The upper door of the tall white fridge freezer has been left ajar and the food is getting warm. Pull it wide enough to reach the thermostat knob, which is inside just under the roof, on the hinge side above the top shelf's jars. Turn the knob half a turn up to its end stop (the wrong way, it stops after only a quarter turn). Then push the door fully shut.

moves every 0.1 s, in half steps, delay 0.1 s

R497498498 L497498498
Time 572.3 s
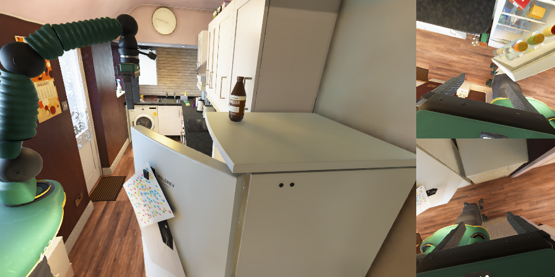C522 R441536268500600500514500401110e375505287 L430546443500600500514500401110e374507397

B500503500
B500510500
B500520500
B500530501
B500539501
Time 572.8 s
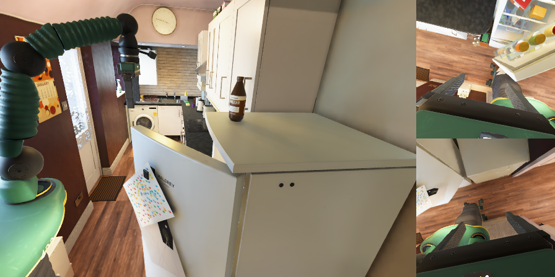C522 R441537271500600501514501401110e374505291 L430545445500600501514501401110e373507401

L493504526 B500547501
B501554501
B501560501
B500563501
B500565501
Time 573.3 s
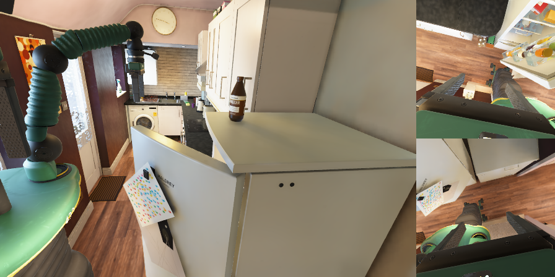C522 R437536303500600500514500401110e371505318 L425546478500600500514500401110e370507429

B500566501
B501566501
B501564501
B500560501
B500555501
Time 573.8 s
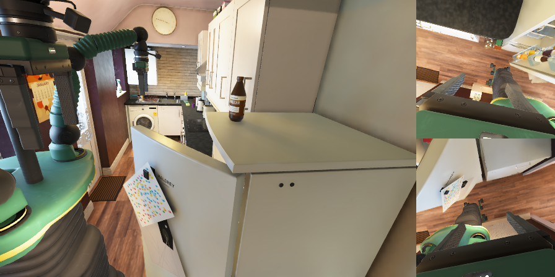C522 R432536340500600500515500401110e366505354 L420546515500600500514500401110e364507465

B500549501
B500542501
B500533500
B500523500
B500514500
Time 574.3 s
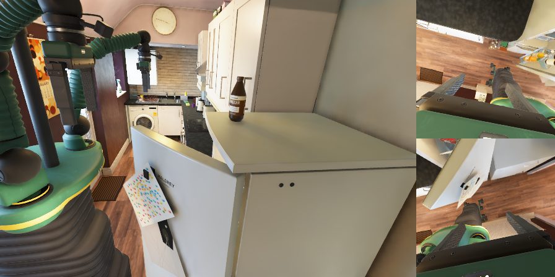C522 R428535365500600499515499401110e363505379 L416547540500600499515499401110e360507490

hold
R499500486
hold
hold
hold
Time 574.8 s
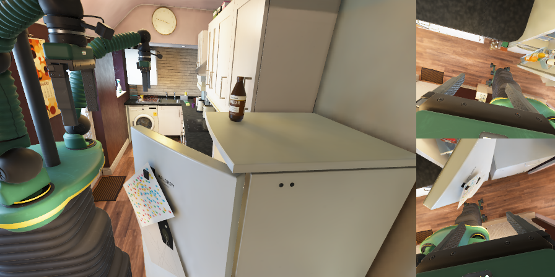C522 R429536364500600500515500401110e363505383 L416546538500600500515500401110e360507493

hold
hold
hold
hold
hold
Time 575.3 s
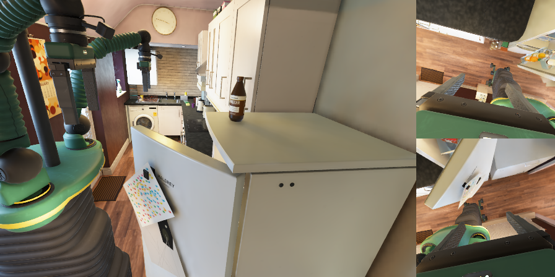C522 R428536366500600500515500401110e362505383 L416546540500600500515500401110e360507494

hold
E489497
E464490
E430481
E399472
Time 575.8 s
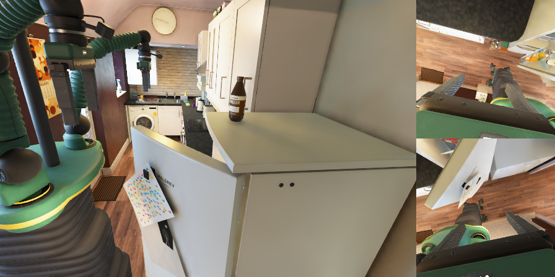C522 R428536365500600500515500401110e362505383 L416546540500600500515500401110e360507494

E378466
E371464
E380466
E403473
E438483
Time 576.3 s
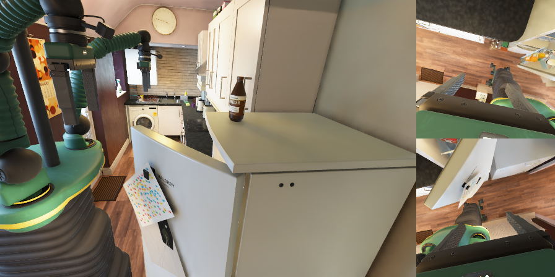C522 R428536365500600500515500401110e362505383 L416546540500600500515500401110e360507494

hold
hold
hold
hold
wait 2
R508504504499506498500
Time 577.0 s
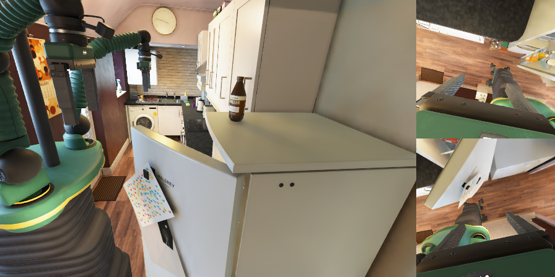C522 R428536365500600500515500401110e362505383 L416546540500600500515500401110e360507494

R520510510499512496500
R540520518499520492500
R555528525498528488497
R565532528498532488500
R568534532497534486495
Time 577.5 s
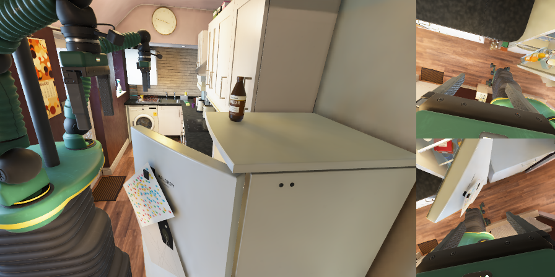C522 R437540369504600498500498400110e364505383 L416546540500600500515500401110e360507494

R570532531499536485500
R569528533500536487497
R564522533498536488500
R562516532496536489500
R553508530498536488500
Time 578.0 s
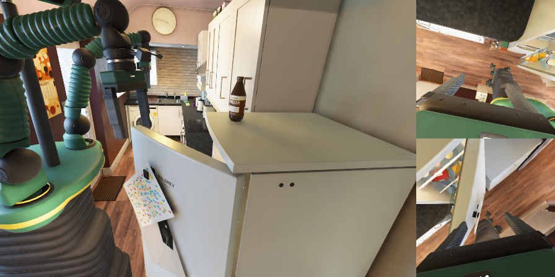C522 R455549378513599493468498405102e372506383 L416546540500600500515500401110e360507493

R546504531499536490500
R541506528498534488500
R538508525496532489500
R530508519497524492500
R522506514498516494500
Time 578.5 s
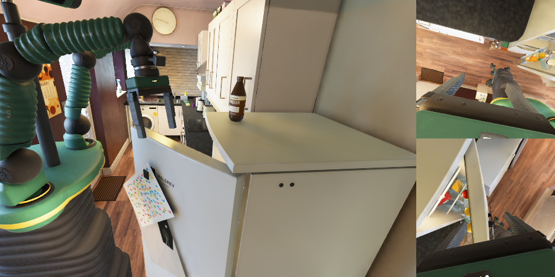C522 R468552385518597485439499420102e381508385 L416546540500600500515500401110e360507493

R511504507
hold
hold
hold
hold
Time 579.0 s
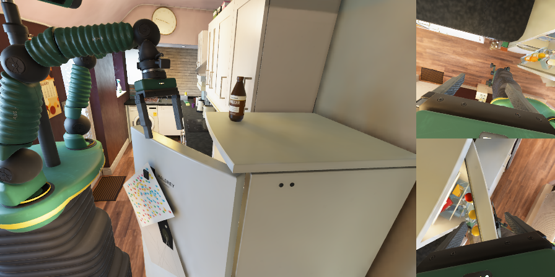C522 R472553388519597483434500425102e384509386 L416546540500600500515500401110e360507493

hold
R496496495
hold
hold
hold
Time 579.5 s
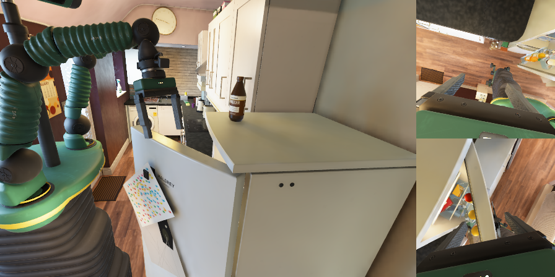C522 R471553387520597483434500425102e384509386 L416546540500600500515500401110e360507493

R497506499
R497518499500502500496
R497532499
R499540498
R499542498500500500496
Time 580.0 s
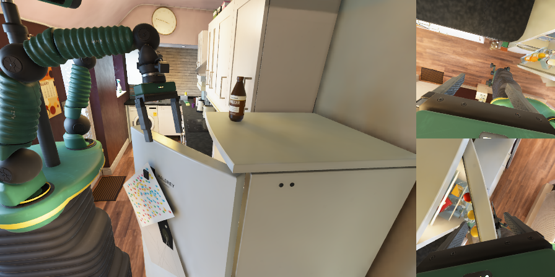C522 R471557387519597483433500425098e383508386 L416546540500600500515500401110e360507493

R497540497
R497532497502500499496
R497520499
R496510499500500500496
hold
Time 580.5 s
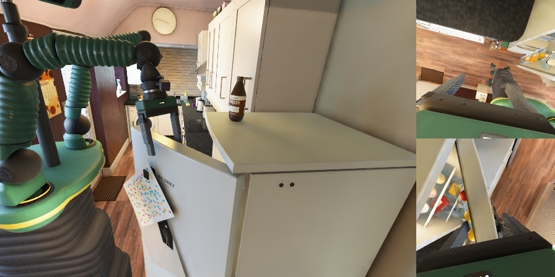C522 R472567387519597483433500426090e381508386 L416546540500600500515500401110e360507493

R497500499500500500496
R497500499
R497500499500500500496
R497500497
R493500492500496500496
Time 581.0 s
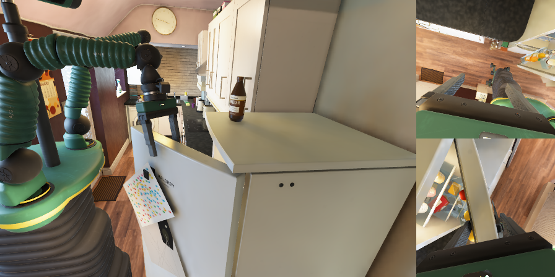C522 R472568388519597483433500426078e381508386 L416546540500600500515500401110e360507493

R486498484500492500500
R476496474500486500496
R471496464502480499500
R458496447500474500496
R453496432499470498500
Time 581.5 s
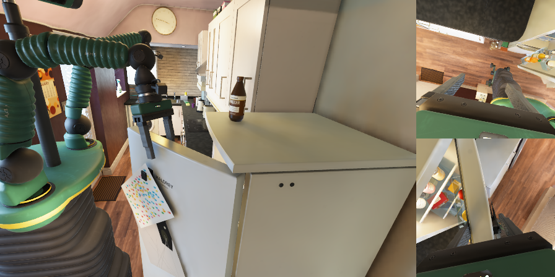C522 R469568383521597485441500419070e376507385 L416547540500600500515500401110e360507493

R454496421500466500496
R458496415500464500500
R466496414500462500496
R474498414500462500500
R481498414500462500496
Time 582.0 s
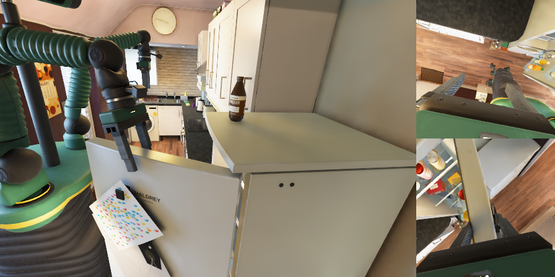C522 R458568365525597492468500405060e365505383 L415546540500600500515500401110e360507493

R486498416500464500500
R492498416500464500496
R496498415498462501500
R503500410497462499496
R508500413499464498500
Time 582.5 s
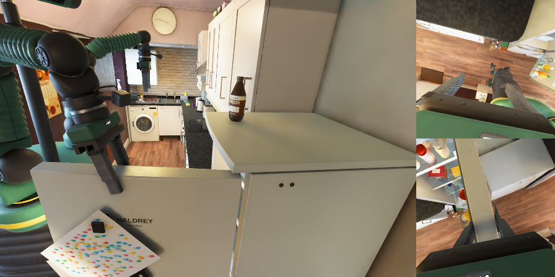C522 R456568343526597501502501400052e369506379 L416546540500600500515500401110e360507494

R512500418500466500496
R516500425498468501500
R516500437498472501500
R513500451500478500500
R507500466498486501500
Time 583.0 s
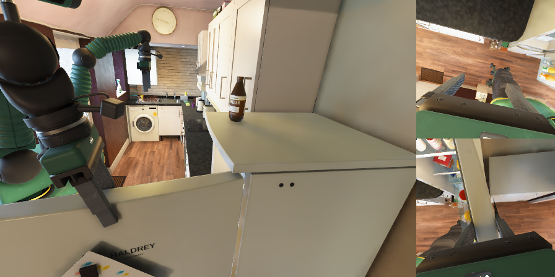C522 R460568322525596509534500406050e385511368 L416546540500600500515500401110e360507493

R504500480498492501500
R497500492
hold
hold
hold
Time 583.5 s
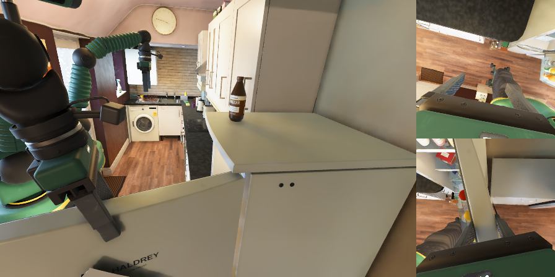C522 R462568317525596511541500409050e389514363 L416546540500600500515500401110e360507493

hold
hold
hold
hold
R496498499500500500500
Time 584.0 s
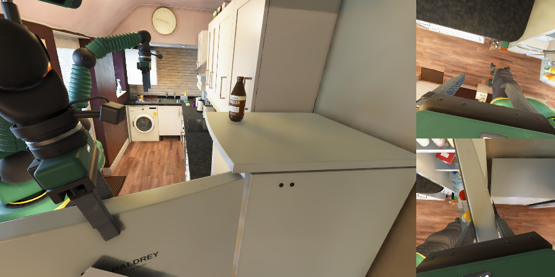C522 R462568317525596511541500409050e389514363 L416546540500600500515500401110e360507493

hold
hold
hold
R496498499500500500530
hold
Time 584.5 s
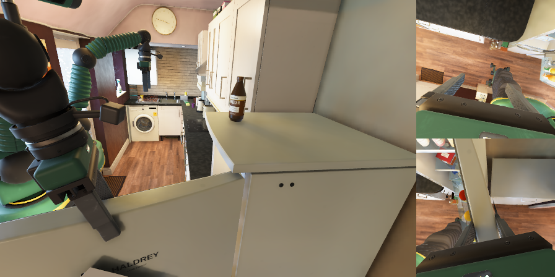C522 R462568317525596511541500409050e389514363 L416546540500600500515500401110e360507493

R494498502499500503500
hold
hold
R499494503
R499488503
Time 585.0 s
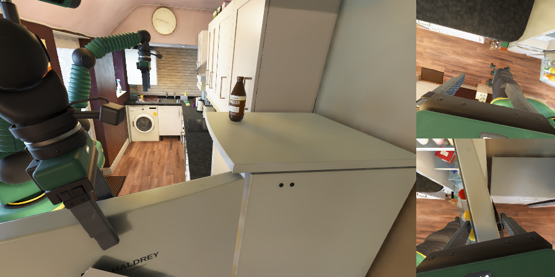C522 R461568317524597511541500409080e389514363 L416546539500600500515500401110e360507493

R496474501
R496458501
R499446503499500496500
R504440507496500493496
R513444513492498488500
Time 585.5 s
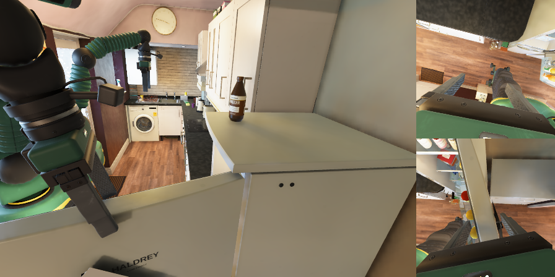C522 R462560317524596510541499409080e390514362 L416546539500600500515500401110e360507493

R522452520487498481500
R529458528483498474496
R533464533481498469500
R532472538480496467496
R533480540480496467500
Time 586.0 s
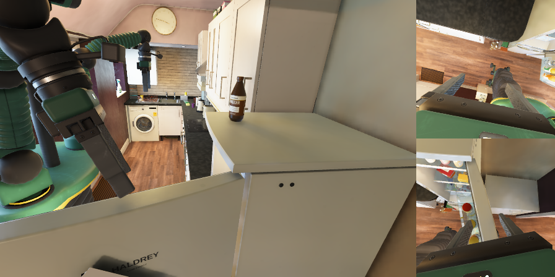C522 R469549322542591499540480411072e382509370 L416546539500600500515500401110e360507493

R532490544481496469496
R534498550483496468500
R535510553482494466496
R537520559484494465500
R535532566484494467496
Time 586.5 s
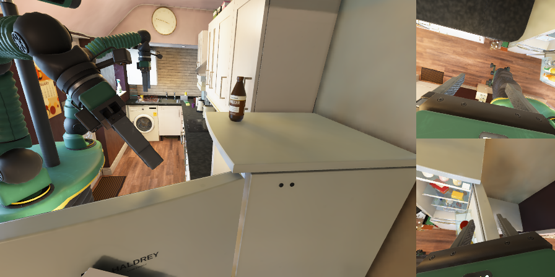C522 R479548334567573487534454418060e364505381 L416546540500600500515500401110e360507493

R535540570484492467500
R533544565485492469496
R528542556487496475500
R526540550488496479496
R528544552487496479500
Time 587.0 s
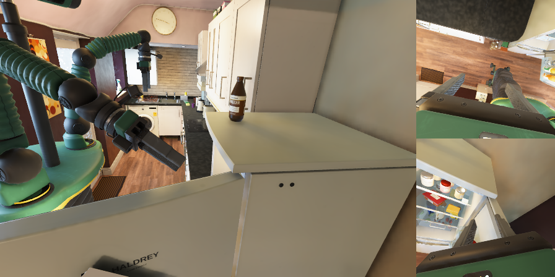C522 R488558351585550483523435427052e357505384 L416546540500600500515500401110e360507494

R530548557484498478496
R535546564481496475500
R541548569478498474496
R544548574476498472500
R544546567474500473496
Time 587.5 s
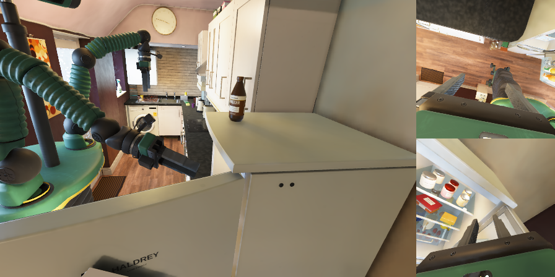C522 R497572367594528479510421439040e371506384 L416546540500600500515500401110e360507493

R546538560473502476500
R544530555471504476496
R542522549469506477500e596560564
R540516541468506479496
R538510538468508481500
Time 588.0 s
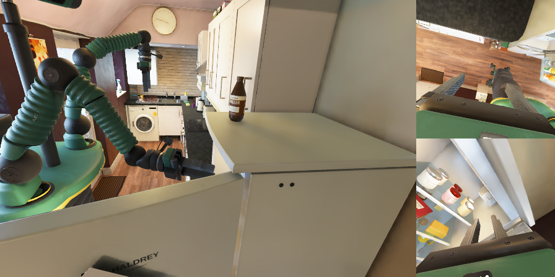C522 R510582383596501473491408462032e399517398 L416546540500600500515500401110e360507493

R536504532468510481496
R533500527468510481500
R531496521469510483497
R529494517469512485500
R524492515471512484500
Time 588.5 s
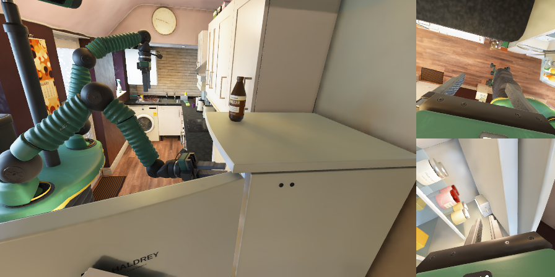C522 R520584392592477468474404492021e414534411 L416546540500600500515500401110e360507493

R518492511475510488500
R510492505482506491500
R505494502490504495500
hold
hold
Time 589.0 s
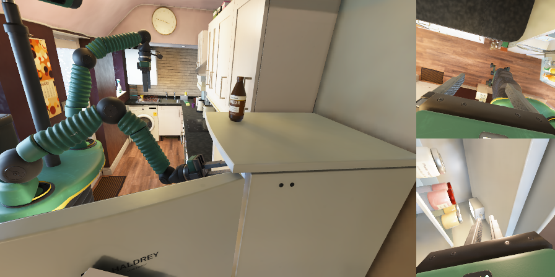C522 R526583395587462467465407513021e420545416 L416546540500600500515500401110e360507493

hold
R497496497
R502496493
R513494487
R526490478
R540486467
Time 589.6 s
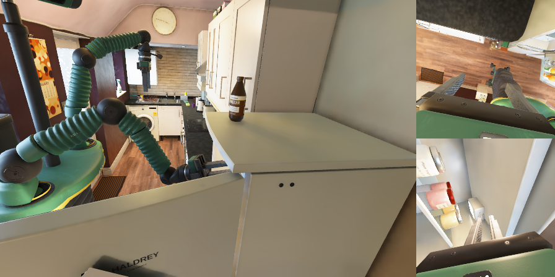C522 R527583395587462467465407513021e420546415 L416546540500600500515500401110e360507493

R550484462
R555482458
R556482455500500500500
R557482457
R553484458
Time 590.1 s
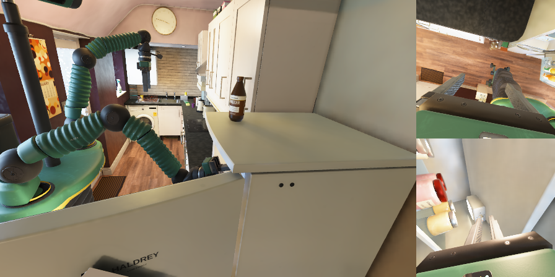C522 R541579385586462467464408514021e425550410 L416546540500600500515500401110e360507493

R547484458501496502500
R539486459501492502500
R531488460500488500500
R523490462500486500500
R517492464500486500500
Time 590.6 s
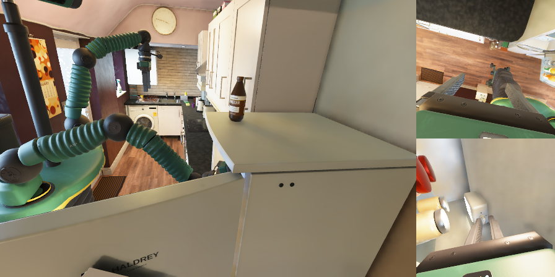C522 R553576375588462471464408512021e430555402 L416546540500600500515500401110e360507493

R514492472500488500500
R510494480501492502500
R504496488501496502500
R500496494500498500500
R497496497
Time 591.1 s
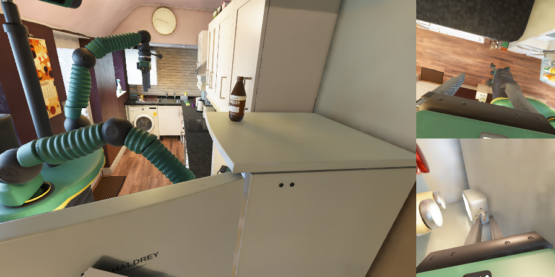C522 R557575369590463478464407508021e432556397 L416546540500600500515500401110e360507493

hold
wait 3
R499494503
R502490506
R506492504
R507496502
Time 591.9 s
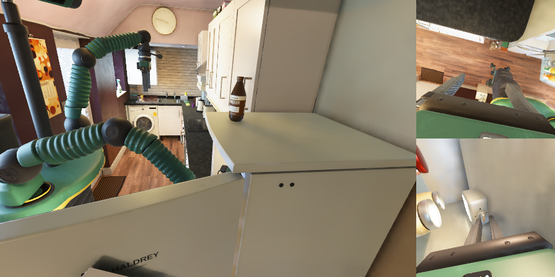C522 R558574369590462479463407509021e432556397 L416546540500600500515500401110e360507493

R508496499
R508496499
R509496501
R509498501
R509498501
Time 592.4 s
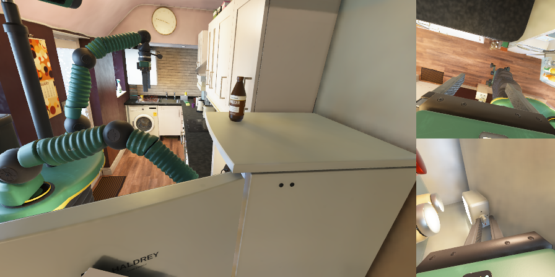C522 R561574370590462478463407508021e433559396 L416546540500600500515500401110e360507493

R497496499
hold
hold
hold
hold
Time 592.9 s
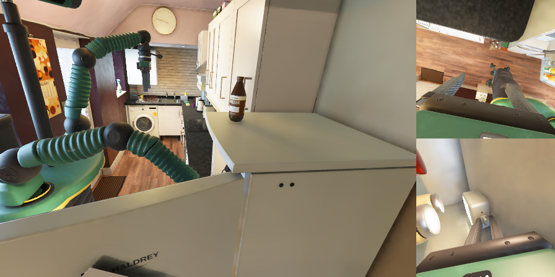C522 R561574370590463478464407508021e433560396 L416546540500600500515500401110e360507493

hold
R497494499501500497495
R497494499504498499500
R499494498504498499495
R499494496506498498495
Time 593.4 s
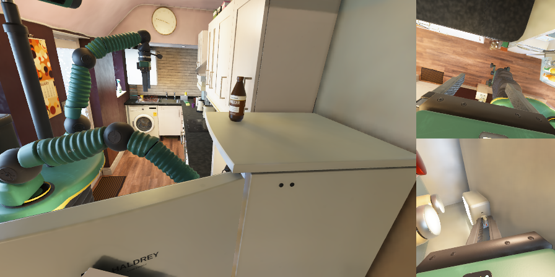C522 R561574370590462479463407507016e433560396 L416546540500600500515500401110e360507493

R499494496521492493500
R499494496537484490496
R499492498556476485500
R497492499572470482500
R497492499584466480500
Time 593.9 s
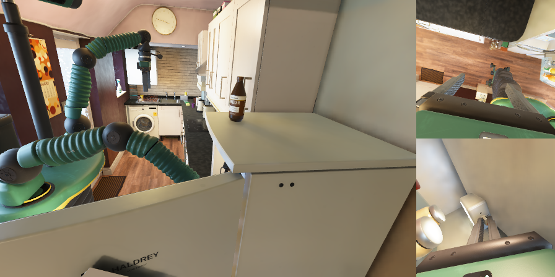C522 R561575370590463479458411480014e433559394 L416546540500600500515500401110e360507493

R497492499587464476505
R497492499569472480500
R497492499546480486505
R500492500535486490500
R500492500531486491500
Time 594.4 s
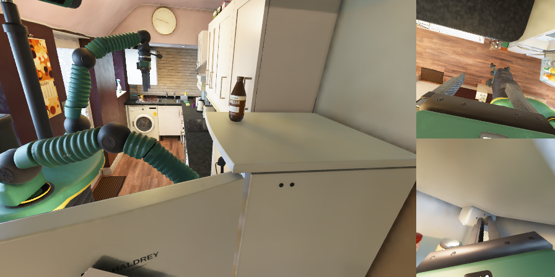C522 R561574370590463478461450422013e433558388 L416546540500600500515500401110e360507493

R500492500530486490500
R502492499534484488500
R502492499556476485500
R502494499580466481505
R504494499591462477500
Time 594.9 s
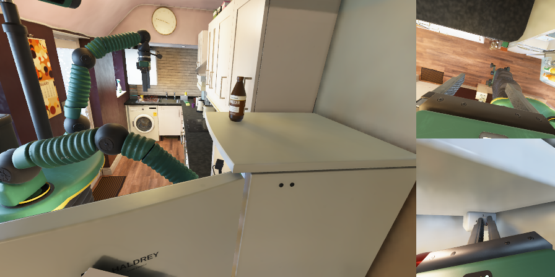C522 R561574370590463479471485405012e433557384 L415546540500600500515500401110e360507493

R504494501595460476505
R504494501595460476505
R504494501593462476505
R504494501586464479505
R504494501578466480505
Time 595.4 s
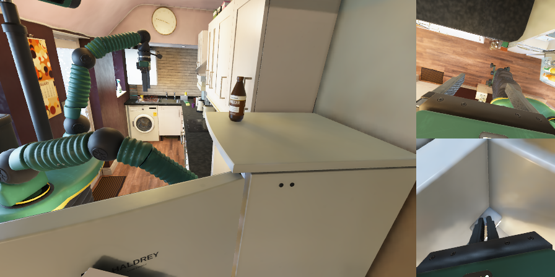C522 R561574370590462478509566425009e433558376 L415546539500600500515500401110e360507493

R504494501569470480500
R503492501560474484505
R503492503550478487500
R503492503540482488505
R501492504526488491500
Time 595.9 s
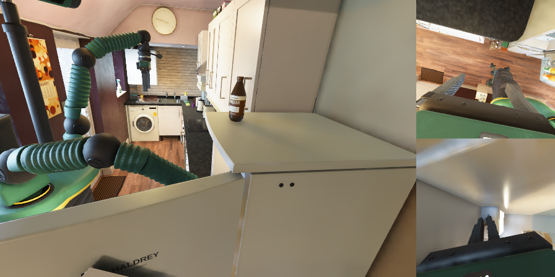C522 R561575369590463478533592480011e433560370 L416546539500600500515500401110e360507493

R501492504514492493500
R501490504509494495500
R501490504509496495500
R501490504509496495500
R501490504509496495500
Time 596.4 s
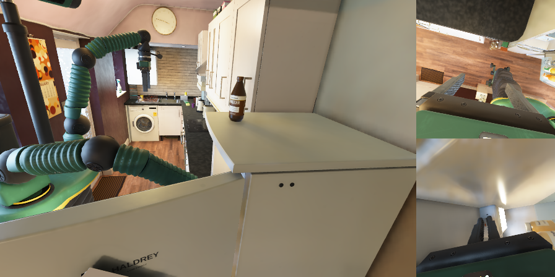C522 R561575369590463478537593498012e433561369 L416546539500600500515500401110e360507493

R501490504513494494500
R501490504516492492500
R501490504518490492505
R501490504519492493500
R497496503494504502505
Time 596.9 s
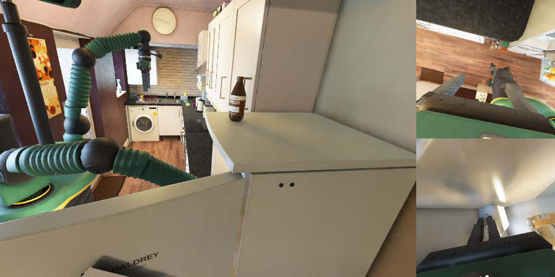C522 R561575369590463478540591511014e433562367 L416546539500600500515500401110e360507493

hold
hold
R499496503500498500505
hold
R499496503500500500510
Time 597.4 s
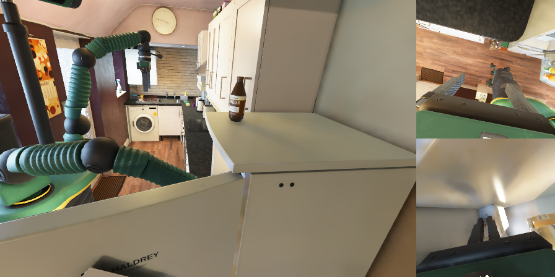C522 R561575369590463478539592508013e433561368 L416546539500600500515500401110e360507493

R499496503500500500508
hold
hold
R496498499
R494498500
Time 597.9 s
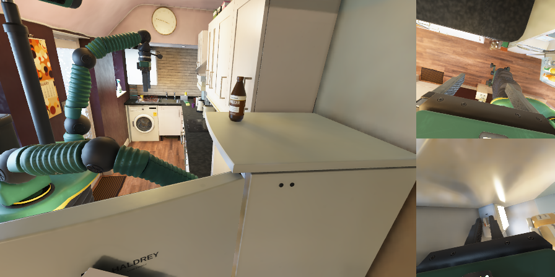C522 R561575370590463478539592508021e433561368 L416546540500600500515500401110e360507493

R489496499
R484496497
R474500498
R459506504499498503500
R443510513496498506500
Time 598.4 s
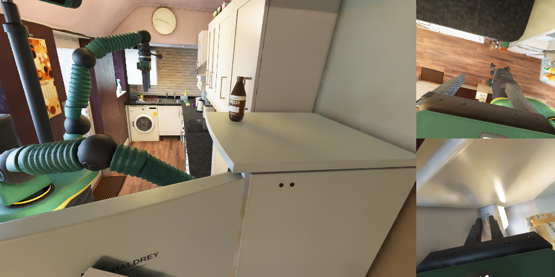C522 R557576369591463478539592508021e432559366 L416546540500600500515500401110e360507493

R430518524491498511500
R416524533487496517500
R406522534486494522500
R401520532486492526500
R397516527486492528500
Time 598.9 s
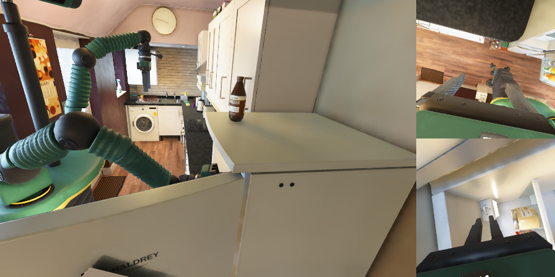C522 R537581377596476485525597500021e424544363 L416546540500600500515500401110e360507493

R397512521485492531500
R401506515485492531500
R415494500486494532500
R434478480488498534500
R449462463488502534496
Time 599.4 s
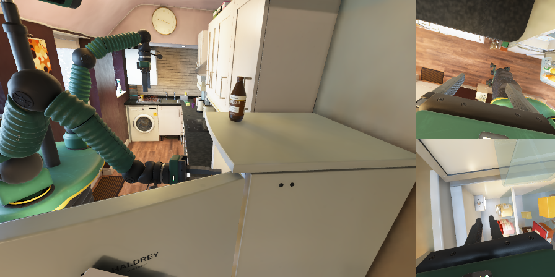C522 R513583380600502493498599488021e404521365 L416546540500600500515500401110e360507493

R459452449489506536500
R465446442489506536496
R466442438489506536500
R468448445492506532500
R478464465496504520500
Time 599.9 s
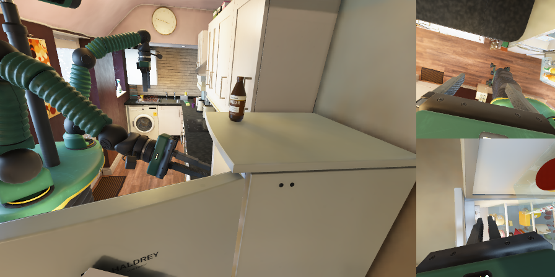C522 R503570366594531487467592479015e375507378 L416546540500600500515500401110e360507493

R487480479498502511500
R492486482499502509500
R492486482499502509497
R490486484498500507500
R488484485498500507500
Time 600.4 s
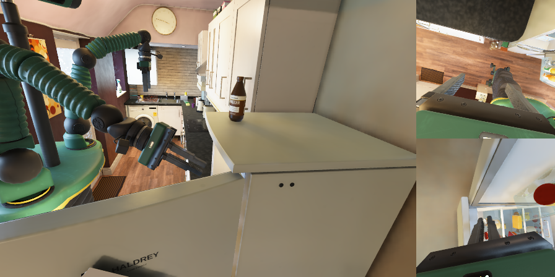C522 R500565360590541485457587479012e368505382 L416546540500600500515500401110e360507493

R487482481498502507500
R487482479498504507500
R486480477499502509500e490500495
R475460458500502517503e485498493
R462442439500500525497
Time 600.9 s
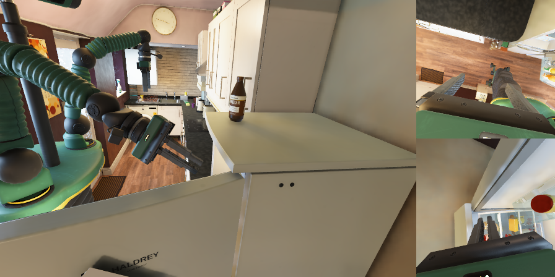C522 R498561355586547482449583478012e366505383 L416546540500600500515500401110e360507493

R450430422503498528495
R447436419505494526500
R450452422505488521497
R455466425507482519500
R461486431506474517497
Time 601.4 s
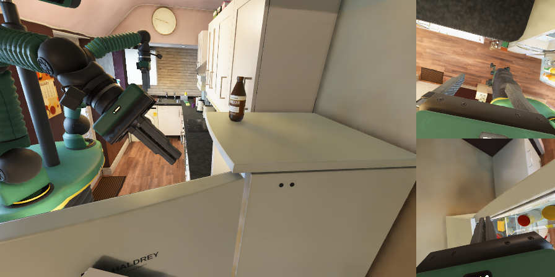C522 R486547337575566489434571476004e365505381 L415546540500600500515500401110e360507493

R468502433505470515500
R477514432505468515500
R485518431507468514500
R494520432510470511500
R499520435511472509500
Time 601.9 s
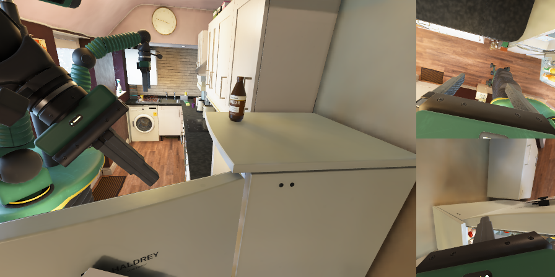C522 R480548319565575512433564462000e381509369 L416546540500600500515500401110e360507493

R500516449510478505500
R499510466508486504500
hold
hold
R494494508499500498500
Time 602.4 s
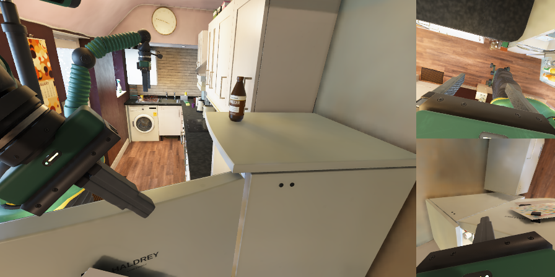C522 R481552309559577526436563457000e394521352 L416546539500600500515500401110e360507493

hold
R497496503
R498500501
R498516501
R497534503
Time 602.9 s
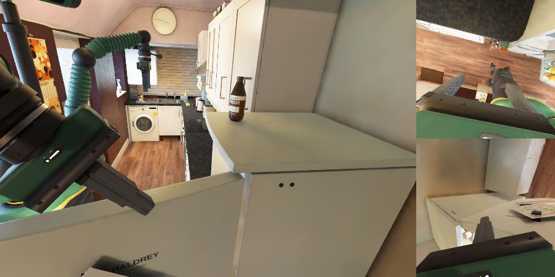C522 R480553310559576526437564456000e394520352 L416546540500600500515500401110e360507493

R494548506
R492556509
R491546511
R491530511501502502500
R492512513
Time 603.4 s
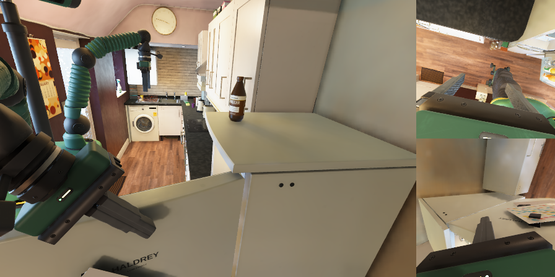C522 R480565311559576526437564457000e392518356 L416546539500600500515500401110e360507493

R491500516
R486496522
R479496526497498499500
R473496537495496498500
R466496550495496498500
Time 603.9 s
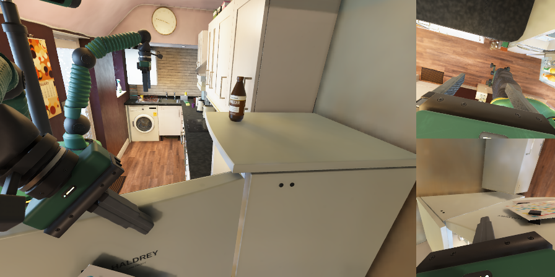C522 R477567316559576525437564456000e389514360 L416546539500600500515500401110e360507493

R464494561495496498500
R463494570493496498500
R465494578491494499500
R470494580493492498500
R477492580493492498500
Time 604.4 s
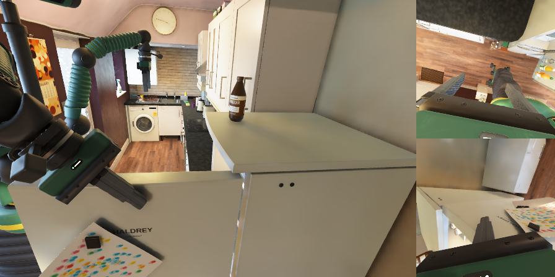C522 R471567331561577522439562450000e376507372 L416546539500600500515500401110e360507493

R482494578493494498500
R491496577493494498500
R497496577493494498500
R503496577493492498500
R510496579493492498500
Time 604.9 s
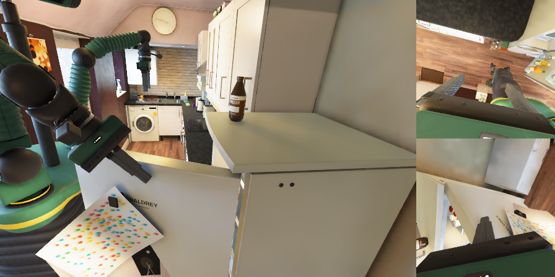C522 R468567351562577518443559443000e362505381 L416546539500600500515500401110e360507493

R515496580493492498500
R519496580493492498500
R527496578492492496500
R534496573492494496500
R539496569491494499500
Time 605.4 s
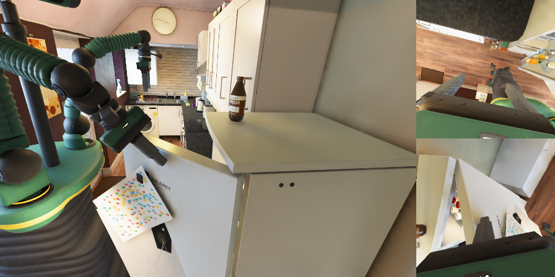C522 R474567370562577516448556435000e358505384 L416546539500600500515500401110e360507493

R543496563491492499500
R543496557492492496500
R542496549492494496500
R540496543492494496500
R540496535492494496500
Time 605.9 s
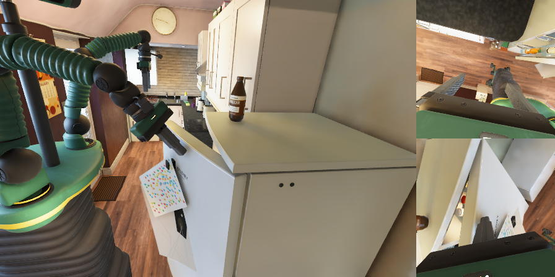C522 R486567385563577513453550428000e365505384 L416546540500600500515500401110e360507493

R538496529493496498500
R536496524493496498500
R532498519495496498500
R528498514495496498500
R525496512495496498500
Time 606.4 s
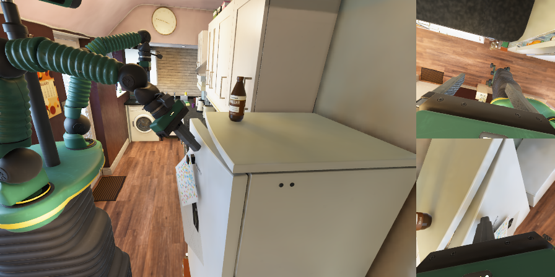C522 R496567392563577511457546423000e374506383 L416546540500600500515500401110e360507493

R523496511
R520498508497498499500
R515496506497498499500
R510496503497498499500
R505496502
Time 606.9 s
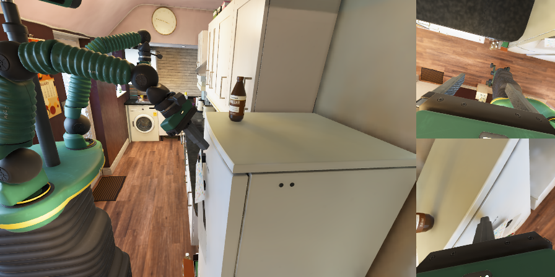C522 R502566395563577510459544420000e380507383 L416546540500600500515500401110e360507493

hold
R502498499
hold
hold
hold
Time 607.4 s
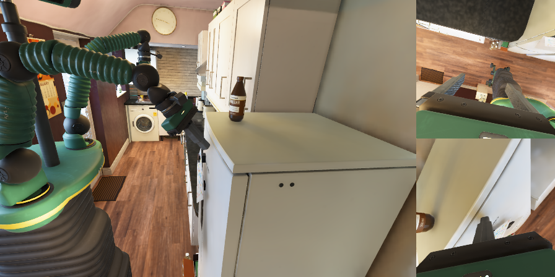C522 R502566395563577510459544420000e381508383 L415546540500600500515500401110e360507493

hold
hold
R489494499499500503509
R473488496498500507531
R451482492498500511500
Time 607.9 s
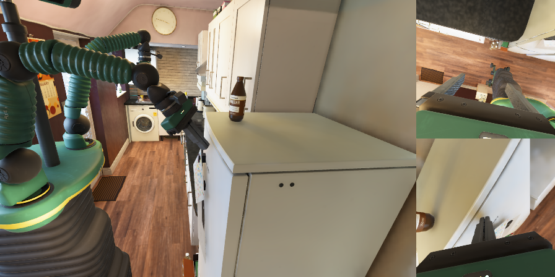C522 R501566395562578509458543420009e381508383 L416546540500600500515500401110e360507493

R435474489498500518540
R426466487498500524535
R426462487497500528540
R430464488495500529538
R439466489495500527537
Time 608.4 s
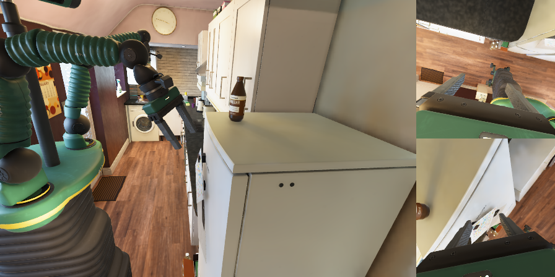C522 R485559393547588507451532419081e375506384 L415546540500600500515500401110e360507493

R454474490497500522500
R468482492499500515500
R481490494499500509500
R490494497
hold
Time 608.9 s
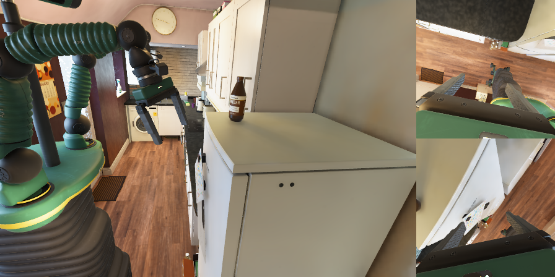C522 R476554391534594505448523418110e376506384 L416546540500600500515500401110e360507493

hold
hold
hold
hold
R497498499
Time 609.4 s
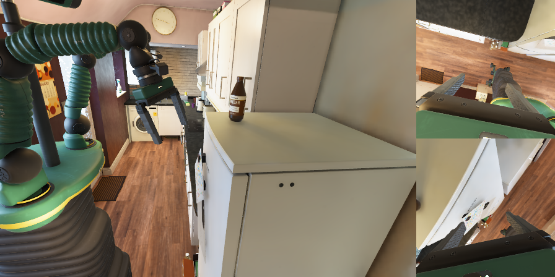C522 R476554392534594505448523418110e377506384 L416546540500600500515500401110e360507493

hold
hold
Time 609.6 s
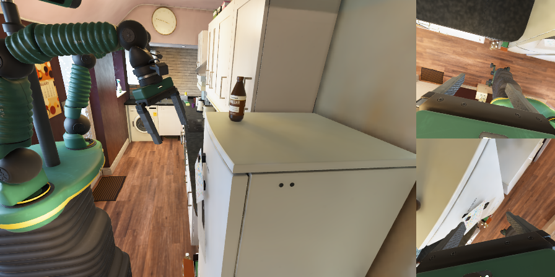C522 R476554392534594505448523418110e377506384 L416546540500600500515500401110e360507493

hold
hold
hold
R497498499
done
